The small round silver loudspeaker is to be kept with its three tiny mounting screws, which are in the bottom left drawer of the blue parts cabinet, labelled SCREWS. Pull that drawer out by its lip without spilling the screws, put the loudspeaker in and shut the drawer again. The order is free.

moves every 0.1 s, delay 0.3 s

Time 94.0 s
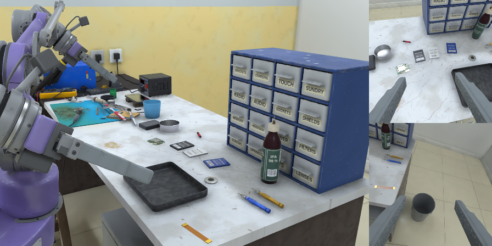C519 R483555360578553534550479416080e344504388 L446555513571567523539491408080e423528398

hold
L502501503
L505504507
L511508515
L518512523501499500500
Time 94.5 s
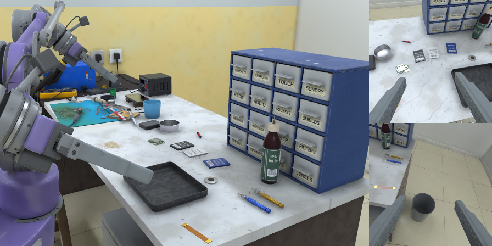C519 R483555360578553534550479416080e344504388 L446555513571567523539491408080e423528398

L524516530
L529519533501499501500
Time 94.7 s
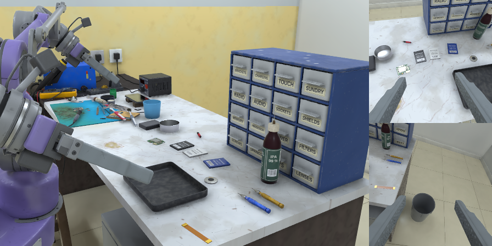C519 R483555360578553534550479416080e344504388 L448556515571567523539491408080e421526398

L533521533502499501500
L535522531
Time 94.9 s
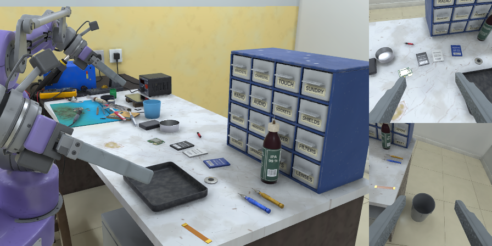C519 R483555360578553534550479416080e344504388 L453559521570567524539492408080e416522401

L538523526502498500500
L540524523
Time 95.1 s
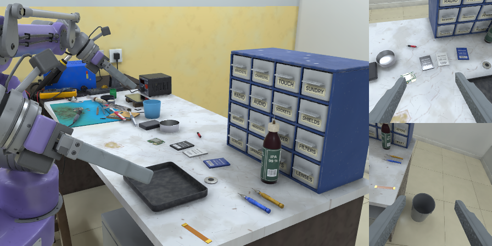C519 R483555360578553534550479416080e344504388 L460564528570567525540492408080e411516407

L541524518502499501500
L542524515502499501500
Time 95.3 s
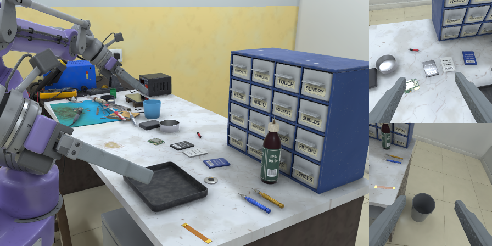C519 R483555360578553534550479416080e344504388 L466568533570567525540493408080e407511416

L543525510
L544525506501499500500
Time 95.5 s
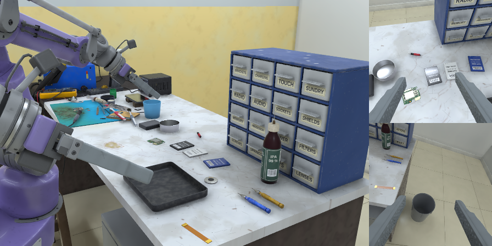C519 R483555360578553534550479416080e344504388 L475573538569567527541494409080e406507424

L545524502501498501500
L545524499
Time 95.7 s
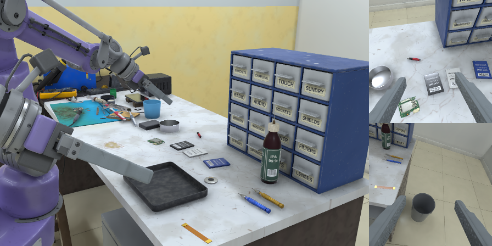C519 R483555360578553534550479416080e344504388 L487580542569567528542496409080e406504433

L545524495501499500500
L544524492
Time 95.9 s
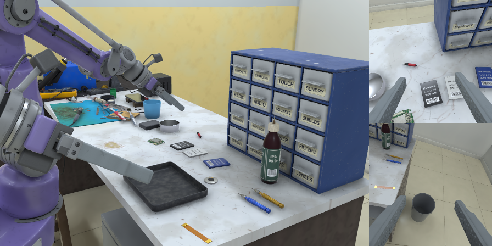C519 R483555360578553534550479416080e344504388 L497585543568567530543497410080e409502441

L544523489501500500500
L544522487
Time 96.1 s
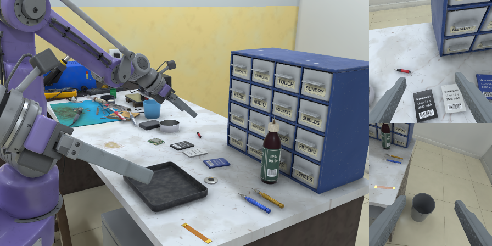C519 R483555360578553534550479416080e344504388 L504590542567567530543497410080e413502448

L541521486501499500500
L536519487
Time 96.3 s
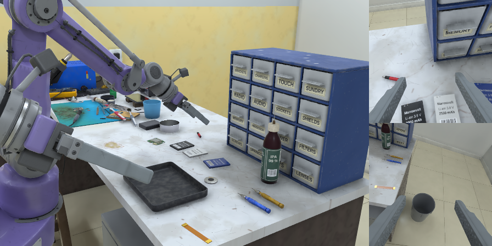C519 R483555360578553534550479416080e344504388 L517596540567567532544498410080e418502454

L527514489
L517508493500500501500
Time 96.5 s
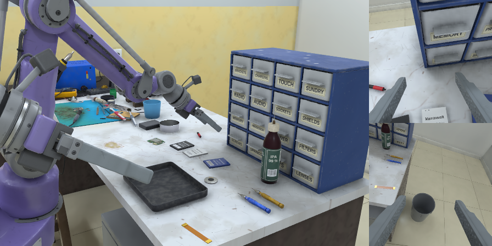C519 R483555360578553534550479416080e344504388 L524600537567567532544499410080e424504458

L509504496
hold
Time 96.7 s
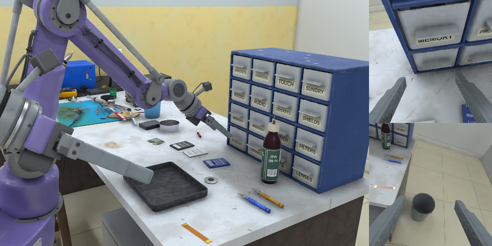C519 R483555360578553534550479416080e344504388 L532605534567567533545500411080e429505461

hold
hold
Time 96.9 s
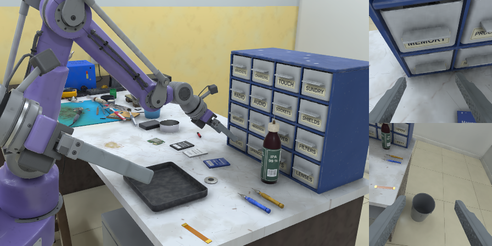C519 R483555360578553534550479416080e344504388 L537607532566567533545500411080e432506462

hold
L503503502500500500497
L506506504500500500493
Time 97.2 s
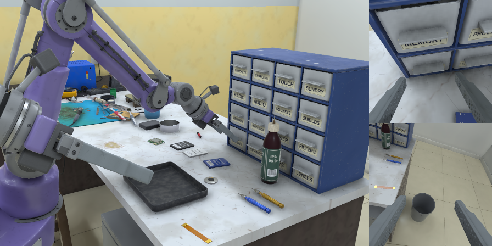C519 R483555360578553534550479416080e344504388 L537607532566567533545500411080e432507462

L510508506
L511509507500500500492
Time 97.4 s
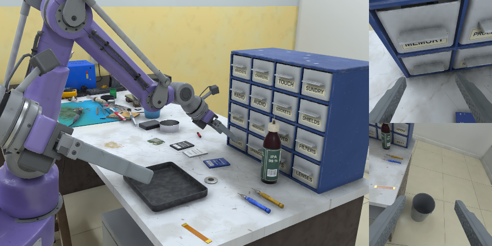C519 R483555360578553534550479416080e344504388 L537607532566567533545500411080e432507462

L509507506
L506505504500500500492
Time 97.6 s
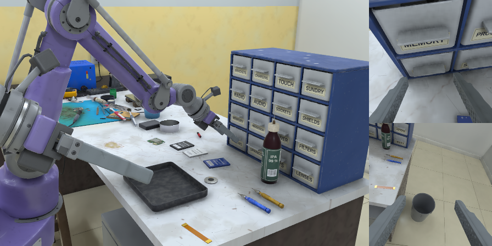C519 R483555360578553534550479416080e344504388 L539609533566567533545500411073e434507463

L503503502
L501501501500500500492
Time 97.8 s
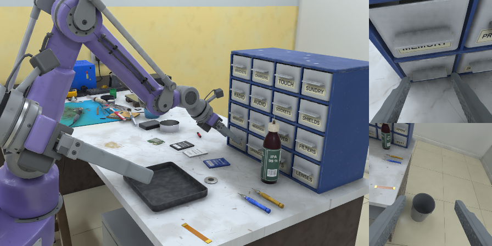C519 R483555360578553534550479416080e344504388 L541610535566567533545500411066e437509465

hold
L500500500500500500492
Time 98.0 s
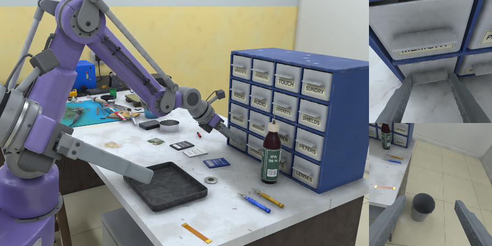C519 R483555360578553534550479416080e344504388 L543611536566567533545500411058e439510466

hold
L498500499
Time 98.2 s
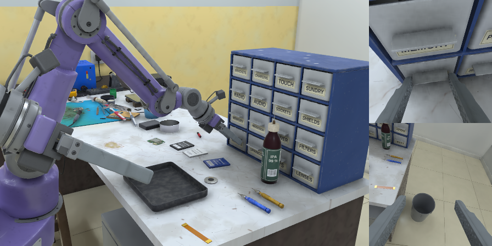C519 R483555360578553534550479416080e344504388 L543612536566567533545500411057e439510467

L494500497
L488500493
L483500490
L478500487
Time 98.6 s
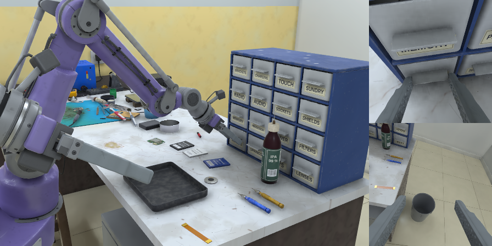C519 R483555360578553534550479416080e344504388 L543612535566567533545500411057e439510466

L474500484
L472500483
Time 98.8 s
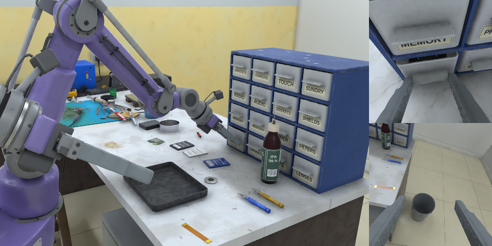C519 R483555360578553534550479416080e344504388 L540612534566567533545500411057e437509465

L471500482
L472500483
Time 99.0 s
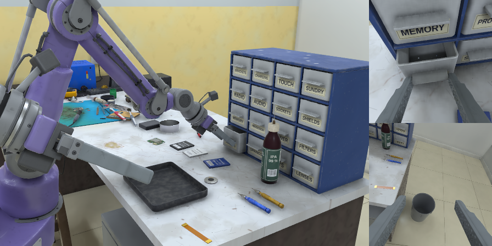C519 R483555360578553534550479416080e344504388 L537612532566567533545500411057e434507463

L473500483
L477500485
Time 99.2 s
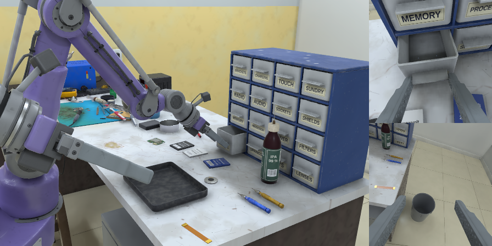C519 R483555360578553534550479416080e344504388 L529612527566567533545500411057e430506460

L482500488
L488500492
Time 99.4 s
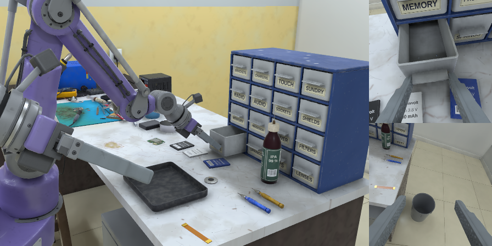C519 R483555360578553534550479416080e344504388 L523612524566567534545500411057e426504457

L493500495
L497500498
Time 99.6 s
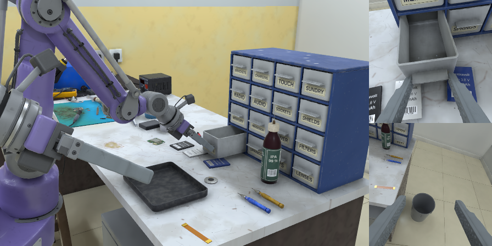C519 R483555360578553534550479416080e344504388 L517612520566567534545500411057e421503455

hold
L500500500
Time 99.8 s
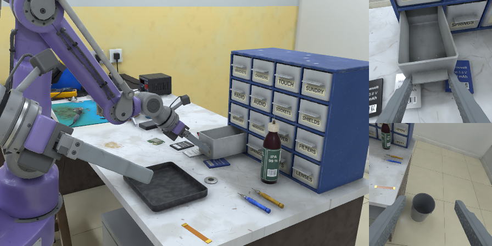C519 R483555360578553534550479416080e344504388 L514612519566567534545500411057e419503453

hold
L500500500500501500513
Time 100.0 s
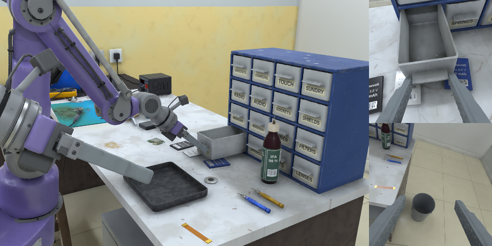C519 R483555360578553534550479416080e344504388 L513612518566567534545500411057e418502453

hold
hold
hold
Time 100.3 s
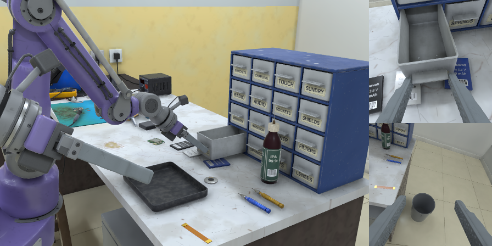C519 R483555360578553534550479416080e344504388 L513611518566567534545500411057e418502453

L500499499
L496496497
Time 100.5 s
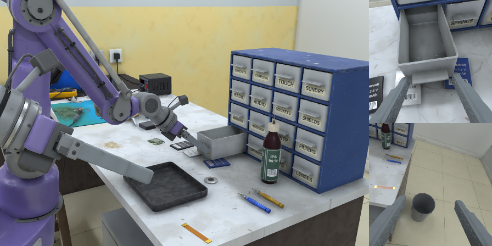C519 R483555360578553534550479416080e344504388 L513611518566567533545500411070e418502453

L491492494
L487487488500503501500
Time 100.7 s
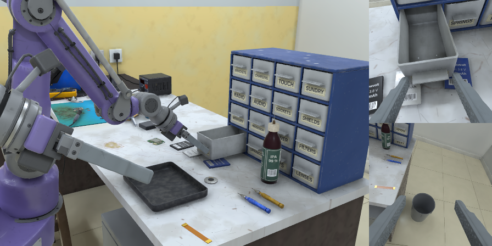C519 R483555360578553534550479416080e344504388 L513611518566567533545500411070e418502453

L487484482500507502500
L493487479500512503500
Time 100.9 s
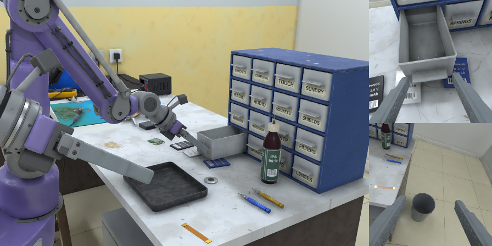C519 R483555360578553534550479416080e344504388 L512610517566567533545500411070e417502452

L500493478500516504500
L506497479500518505500
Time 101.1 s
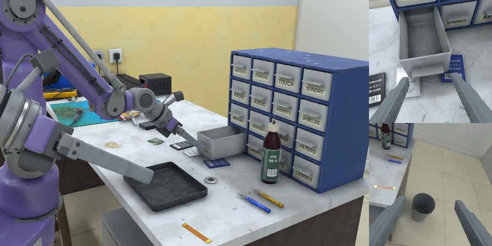C519 R483555360578553534550479416080e344504388 L509607514566568531542501409070e411502448

L508499480500519505497
L508500480500519505500
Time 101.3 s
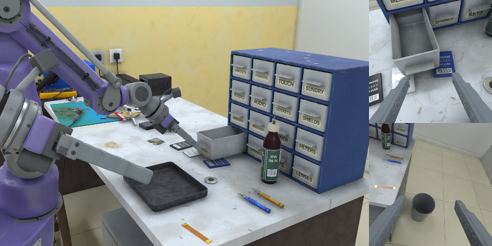C519 R483555360578553534550479416080e344504388 L508604509567570524532502405070e405502444

L507502480499518504500
L508505479499518504496
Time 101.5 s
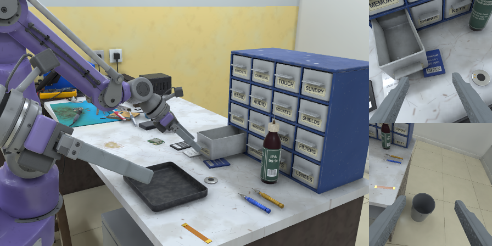C519 R483555360578553534550479416080e344504388 L509604505567573515518503402070e404502443

L508507479499519504492
L508508479499519503494
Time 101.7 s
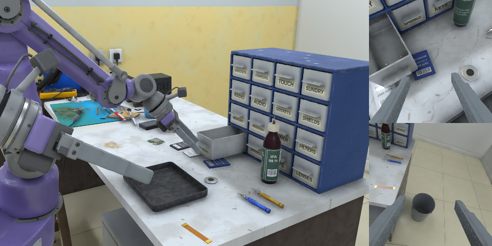C519 R483555360578553534550479416080e344504388 L511604500566575505504503400067e405502444

L508510478499519502500
L508512477499519502500
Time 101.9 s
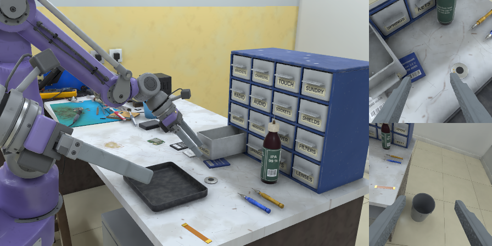C519 R483555360578553534550479416080e344504388 L512605497564576498493503400063e407502445

L507513478499518501500
L505511483499514501500
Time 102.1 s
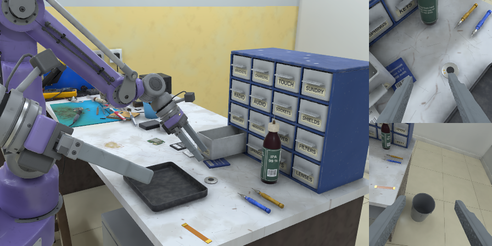C519 R483555360578553534550479416080e344504388 L514607491561578486475502403057e411502448

L504508488499510501500
L502504494500506500500
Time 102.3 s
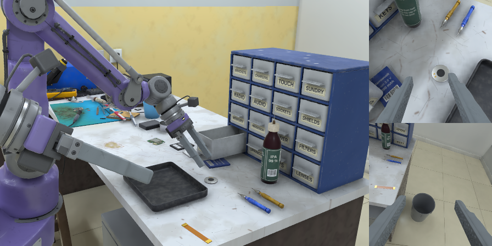C519 R483555360578553534550479416080e344504388 L516610485557579477461501408057e415502451

hold
hold
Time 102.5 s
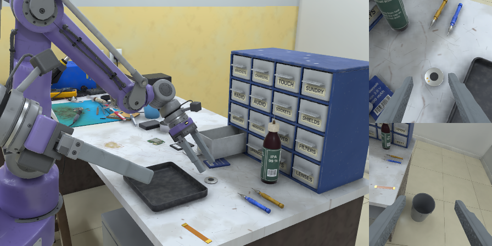C519 R483555360578553534550479416080e344504388 L517612483555579472454500411057e419503453

L502505498
L504510497
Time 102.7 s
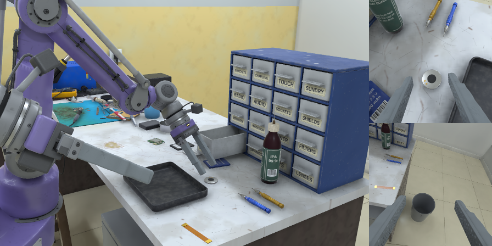C519 R483555360578553534550479416080e344504388 L517613481553579469449500414057e421503454

L506513497
L506514496500500500492
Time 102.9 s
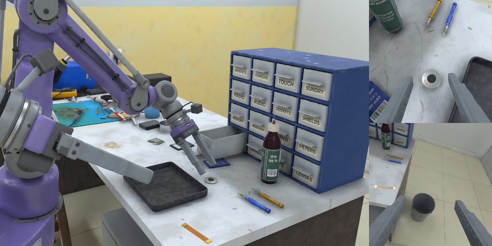C519 R483555360578553534550479416080e344504388 L517613481553579469449500414057e421503454

L505512497
L503508498
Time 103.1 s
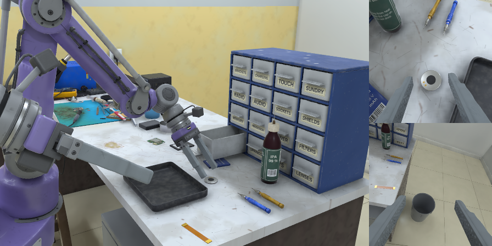C519 R483555360578553534550479416080e344504388 L518616480553579469449500414057e423503455

L501504499500500500492
L500501499500500500492
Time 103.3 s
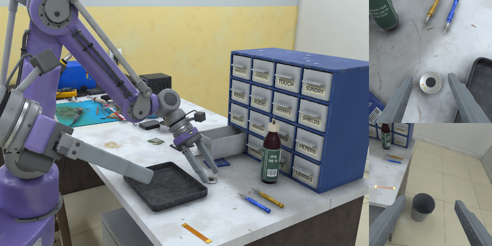C519 R483555360578553534550479416080e344504388 L520619479553579469449500414057e426504457

L501501500500500500492
L502501501500500500492
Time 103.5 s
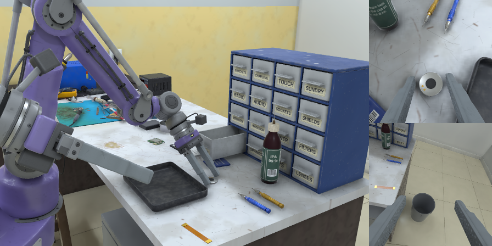C519 R483555360578553534550479416080e344504388 L520620479553579469449500414049e428505458

L501501501500499500492
hold
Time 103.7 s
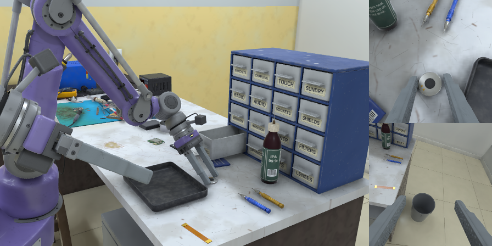C519 R483555360578553534550479416080e344504388 L520620478553579469449500414042e428505458

L500501500500500500492
hold
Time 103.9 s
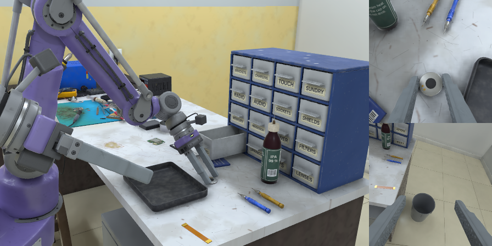C519 R483555360578553534550479416080e344504388 L520620479553579468449500414038e428505458

hold
L501496501
L501489502
L502477505
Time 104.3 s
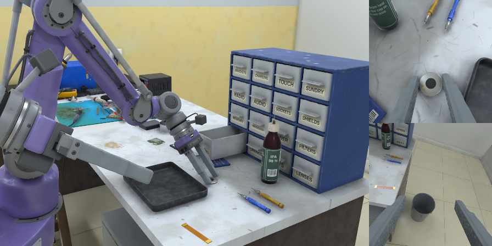C519 R483555360578553534550479416080e344504388 L520620479554578469450500414038e428505458

L504467510501501501500
L508463518501502501500
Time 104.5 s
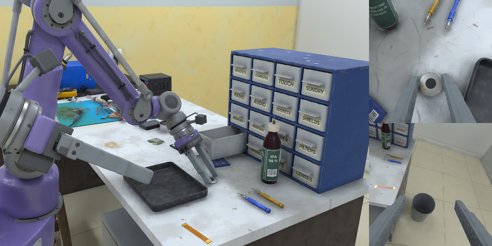C519 R483555360578553534550479416080e344504388 L520620479553579469450500414038e428505458

L512463526501503501500
L515470534502505502500
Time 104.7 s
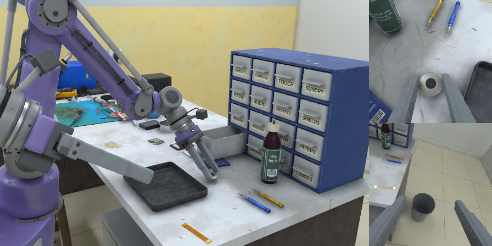C519 R483555360578553534550479416080e344504388 L521617480553579469450500414038e424504456

L517478539502506503500
L518486543502506504500
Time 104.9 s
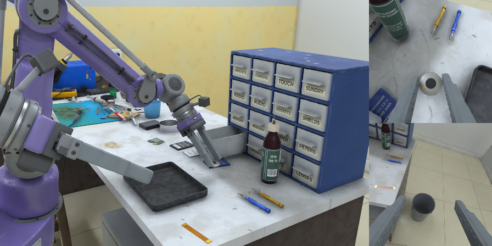C519 R483555360578553534550479416080e344504388 L522607484552580469448500414038e421503454

L518492544503506504500
L517497540503506504500
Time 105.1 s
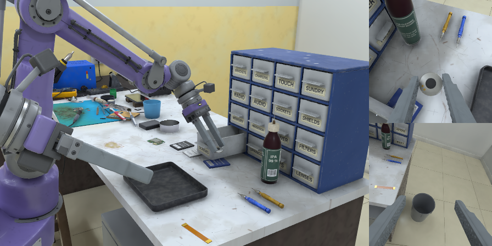C519 R483555360578553534550479416080e344504388 L526599491549581468445500416038e423503456

L515501535503506503500
L511501525502504502500
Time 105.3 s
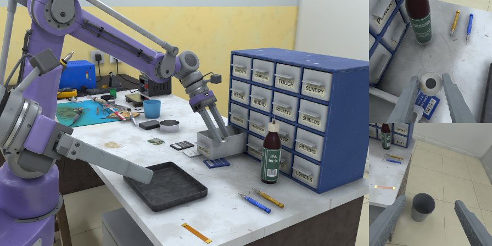C519 R483555360578553534550479416080e344504388 L530596500545583467441500419038e428505461

L506501514501502501500
L502501506
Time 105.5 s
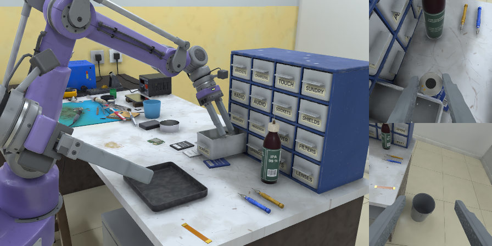C519 R483555360578553534550479416080e344504388 L534595509541585467437500422038e435508467

L500500502501500500500
hold
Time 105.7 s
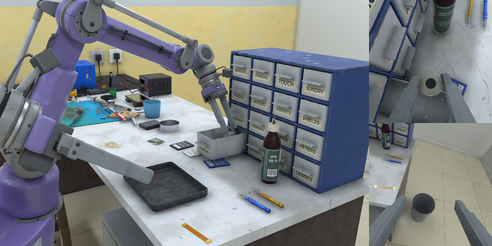C519 R483555360578553534550479416080e344504388 L536595515538586466434500425038e439510471

hold
L498500504501503501500
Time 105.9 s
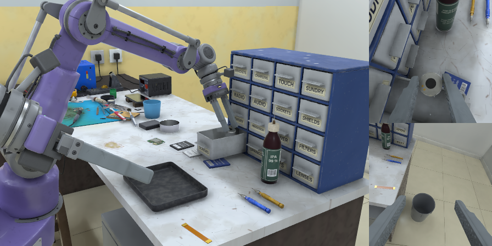C519 R483555360578553534550479416080e344504388 L537596517538586467434500425038e440511472

L494502510502506502500
L490507518503510504500
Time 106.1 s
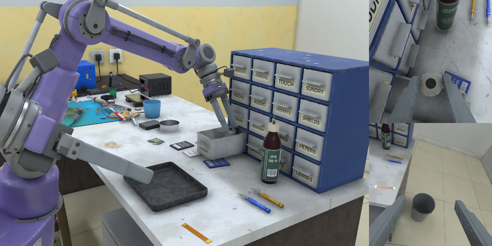C519 R483555360578553534550479416080e344504388 L537596517538587467434500425038e440511472

L487514522505513505500
L490525516504510504500
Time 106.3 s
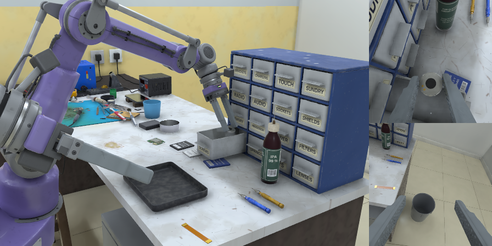C519 R483555360578553534550479416080e344504388 L537596518537587467432501426038e440511473

L495534509502505502500
L498535504501502501500
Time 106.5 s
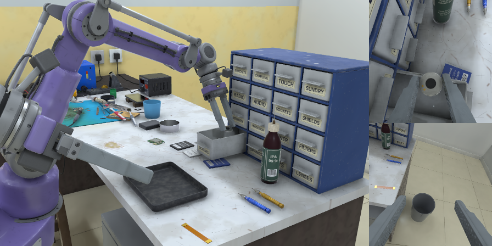C519 R483555360578553534550479416080e344504388 L534597522532589467427500431038e442513475

L499531501
L500522500
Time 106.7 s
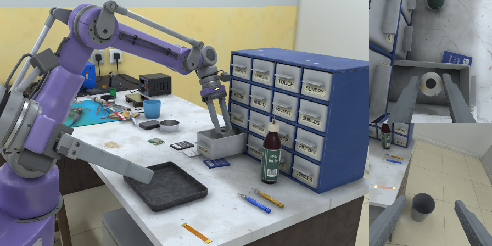C519 R483555360578553534550479416080e344504388 L532600525527590467423500437038e444515478

L500513499500500500510
L500506499500500500505
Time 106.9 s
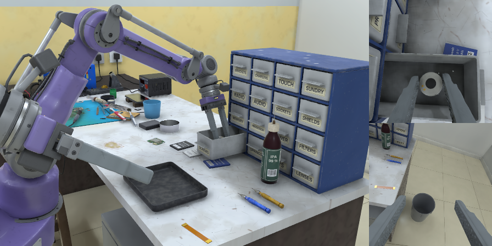C519 R483555360578553534550479416080e344504388 L532608527525591467421500439038e446517481

hold
hold
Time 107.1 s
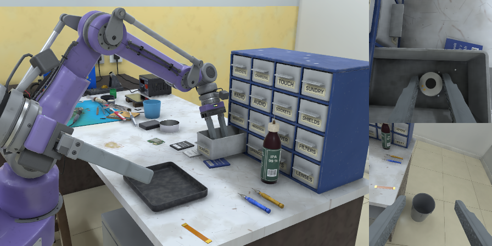C519 R483555360578553534550479416080e344504388 L532615527525591467421500439038e448519482

hold
hold
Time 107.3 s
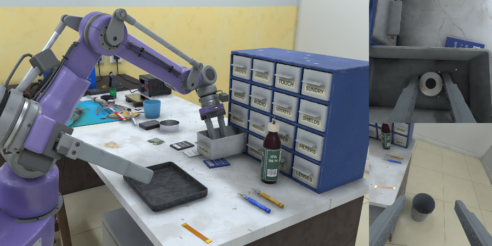C519 R483555360578553534550479416080e344504388 L532617527525591467421500439038e448519482

hold
hold
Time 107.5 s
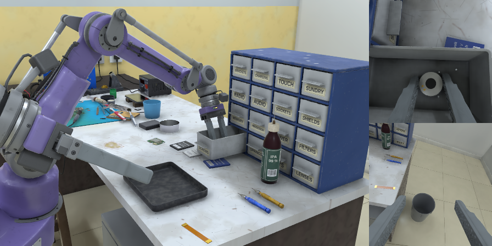C519 R483555360578553534550479416080e344504388 L531617527525591467421500439038e448519482

L499493501
L498485503
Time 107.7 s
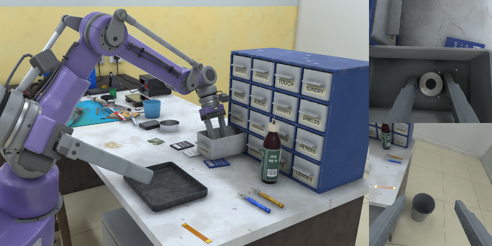C519 R483555360578553534550479416080e344504388 L532617527525591467421500439043e448519482

L496474505
L495464506
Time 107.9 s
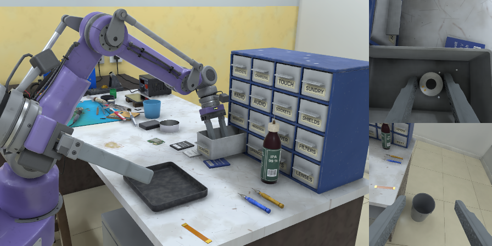C519 R483555360578553534550479416080e344504388 L532617527525591467421500439043e448519482

L494461506500499500500
L493465504499498499500
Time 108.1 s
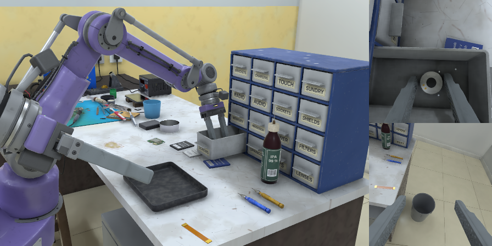C519 R483555360578553534550479416080e344504388 L531615527525591467421500439043e447518482

L489477497498493496500
L485489491496488493497
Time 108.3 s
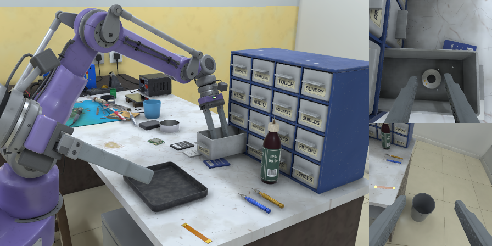C519 R483555360578553534550479416080e344504388 L530606529525591467421500439043e445516480

L484495487495486491500
L484499487495485491500
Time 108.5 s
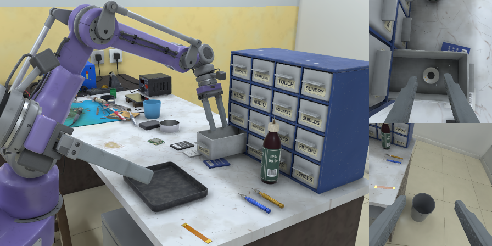C519 R483555360578553534550479416080e344504388 L529598529526591467422500438043e442514479

L483501486495485491492
L483500486494485491500
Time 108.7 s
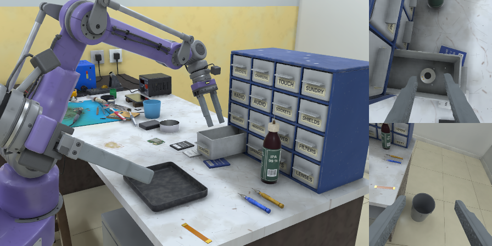C519 R483555360578553534550479416080e344504388 L525595528534588467428502431043e437511475

L483499486494484491492
L482500486495484491500
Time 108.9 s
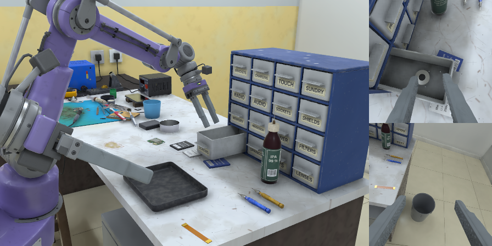C519 R483555360578553534550479416080e344504388 L522595525544584469436504423040e432508470

L482500486495485491492
L483500487495485491500
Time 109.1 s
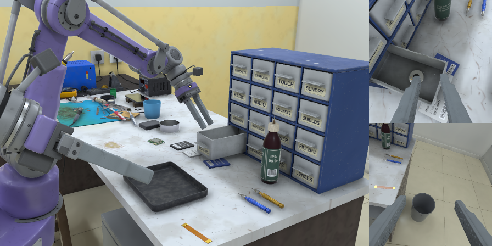C519 R483555360578553534550479416080e344504388 L518595522553580471446505416032e427505466

L483502488495485492493
L484507489495487492500
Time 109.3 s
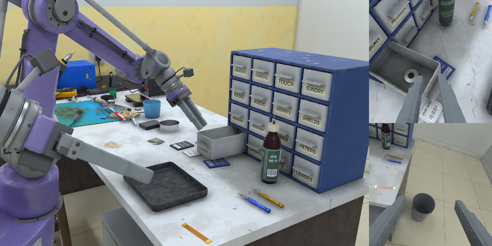C519 R483555360578553534550479416080e344504388 L514595519562574475458505410024e423503460

L490518493497491494497
L497528497498495498500
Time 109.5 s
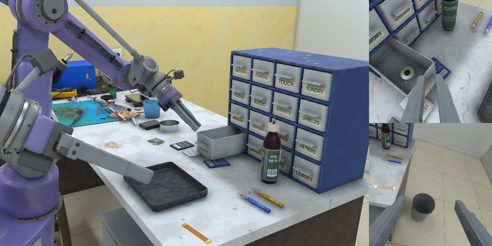C519 R483555360578553534550479416080e344504388 L510595516570569480469503405016e418502455

L503532501
L506530504500500500500
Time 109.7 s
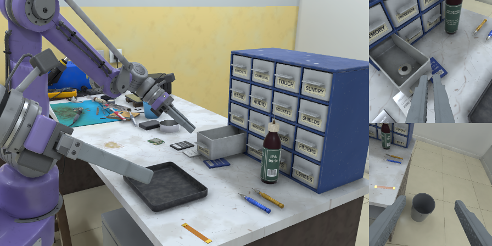C519 R483555360578553534550479416080e344504388 L506596513576563485479501402008e416502452

L508519506
L510508506
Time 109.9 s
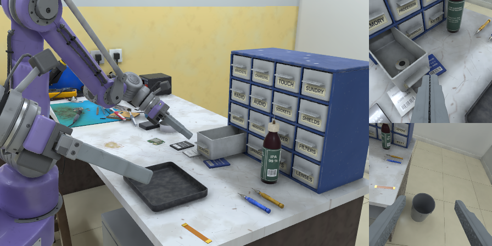C519 R483555360578553534550479416080e344504388 L505602512578561487484500401000e418502455

L507502504
L502500501
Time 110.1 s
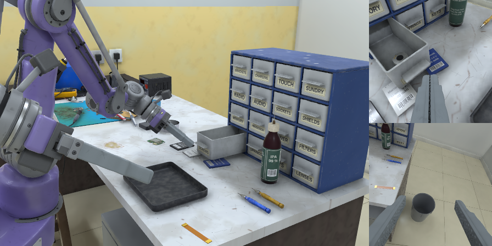C519 R483555360578553534550479416080e344504388 L507609513578561487484500401000e424504462

hold
hold
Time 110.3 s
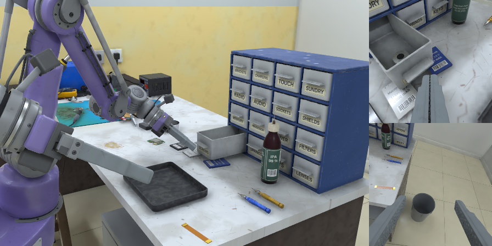C519 R483555360578553534550479416080e344504388 L509611515578561487484500401000e426505465

L502500502
L505500504
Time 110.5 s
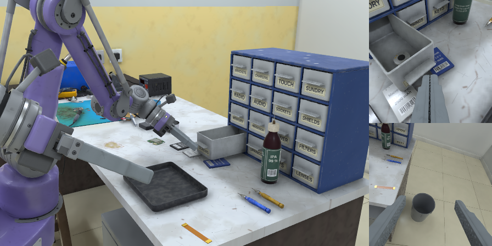C519 R483555360578553534550479416080e344504388 L509611515578561487484500401000e427505465

L509500506
L514500508
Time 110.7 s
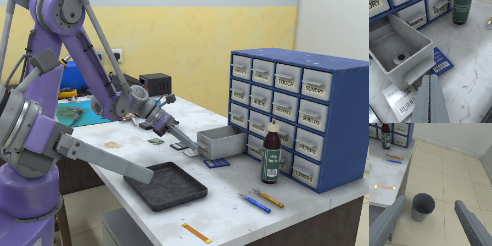C519 R483555360578553534550479416080e344504388 L509611515578561487484500401000e427505465

L519500511
L523500514
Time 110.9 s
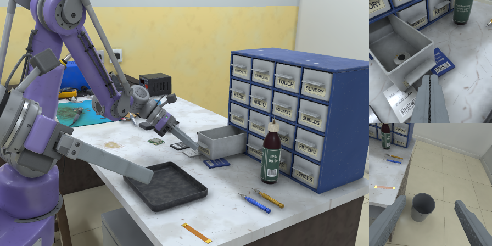C519 R483555360578553534550479416080e344504388 L510611516578561487484500401000e427505466

L526500516
L528500517
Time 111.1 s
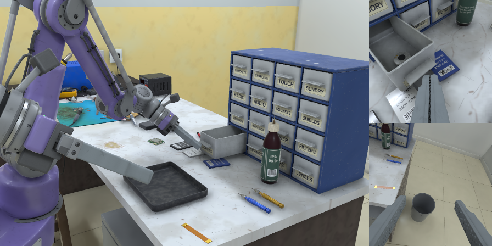C519 R483555360578553534550479416080e344504388 L513611517578561487484500401000e428506467

L528500517
L527500517
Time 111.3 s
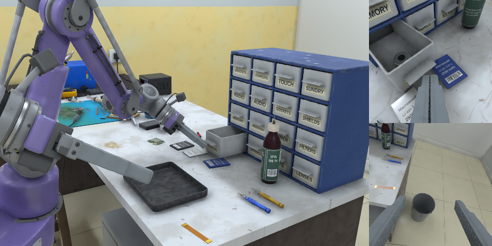C519 R483555360578553534550479416080e344504388 L518611520578562487484500401000e431507470

L524500516
L521500513
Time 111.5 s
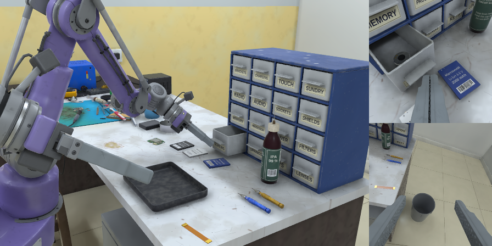C519 R483555360578553534550479416080e344504388 L523611523578562487484500401000e434509473

L517500510
L513500507
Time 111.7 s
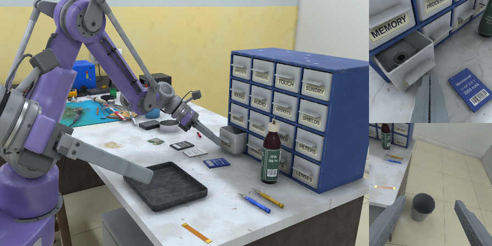C519 R483555360578553534550479416080e344504388 L531611528578562487483500401000e437511475

L508500505
L505499504
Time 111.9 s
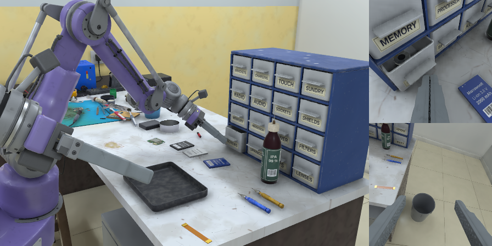C519 R483555360578553534550479416080e344504388 L536611531578562487484500401000e439512478

L504499503
hold
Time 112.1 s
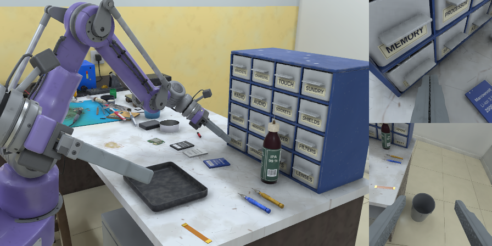C519 R483555360578553534550479416080e344504388 L539611532578562487484500401000e441514479

hold
L499497500
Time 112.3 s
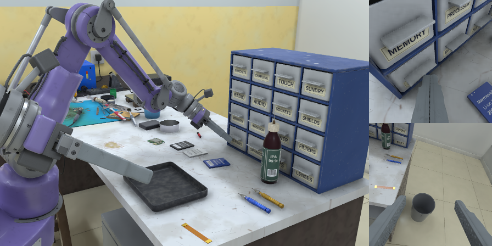C519 R483555360578553534550479416080e344504388 L539611533578562487483500401000e441514479

L493492496
L482484490
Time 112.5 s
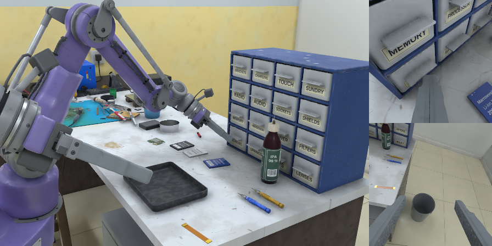C519 R483555360578553534550479416080e344504388 L539611533577562486483500401000e441514479

L471479483500500500540
L468477480
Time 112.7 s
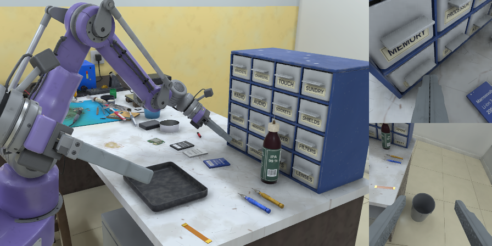C519 R483555360578553534550479416080e344504388 L539611532577562487483500401000e441514479

L470478481500500499540
L478484486500500499540
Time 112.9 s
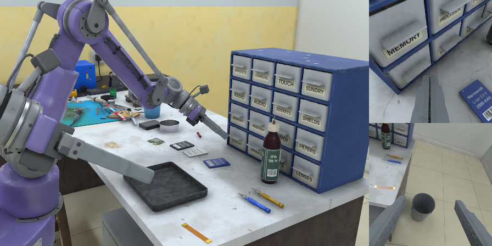C519 R483555360578553534550479416080e344504388 L534606530578562487484500401000e438511476

L487491492500500500540
L494496497500500500540
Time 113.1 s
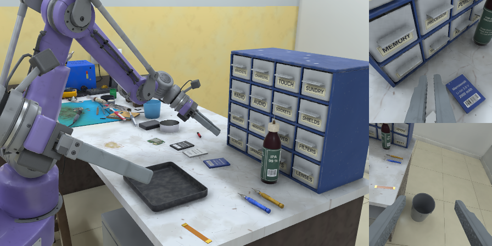C519 R483555360578553534550479416080e344504388 L527601525578562487484500401017e431507469

L499499499500500500527
hold
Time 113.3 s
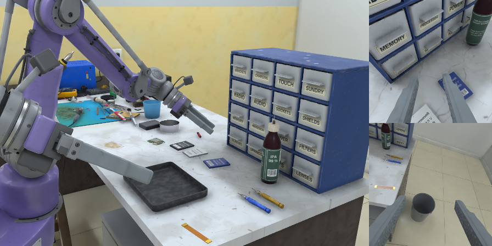C519 R483555360578553534550479416080e344504388 L522598523578561487484500401046e426505464

hold
hold
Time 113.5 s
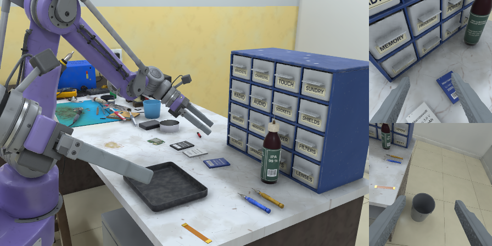C519 R483555360578553534550479416080e344504388 L521597522578561487484500401075e425504463

hold
hold
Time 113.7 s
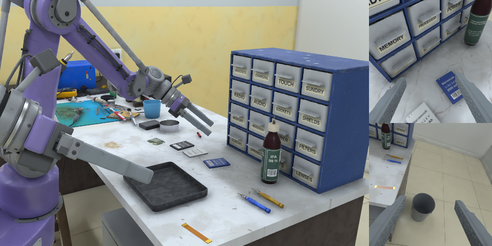C519 R483555360578553534550479416080e344504388 L522597522578561487484500401080e425504462

hold
hold
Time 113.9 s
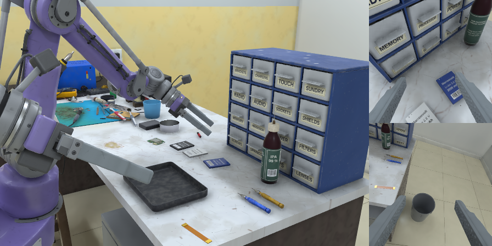C519 R483555360578553534550479416080e344504388 L522597522578561487484500401080e425504462

hold
hold
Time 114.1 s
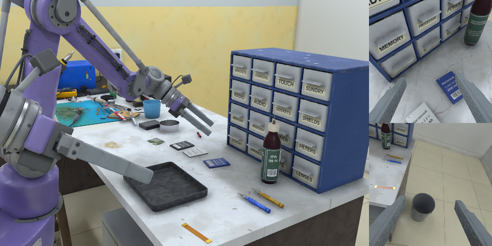C519 R483555360578553534550479416080e344504388 L522597522578561487484500401080e425504462

hold
hold
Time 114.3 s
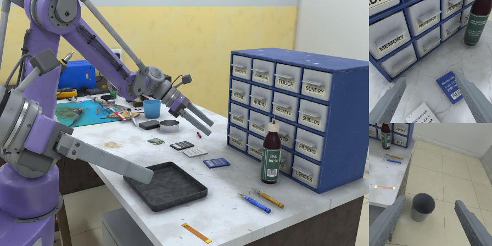C519 R483555360578553534550479416080e344504388 L522597522578561487484500401080e425504462

done
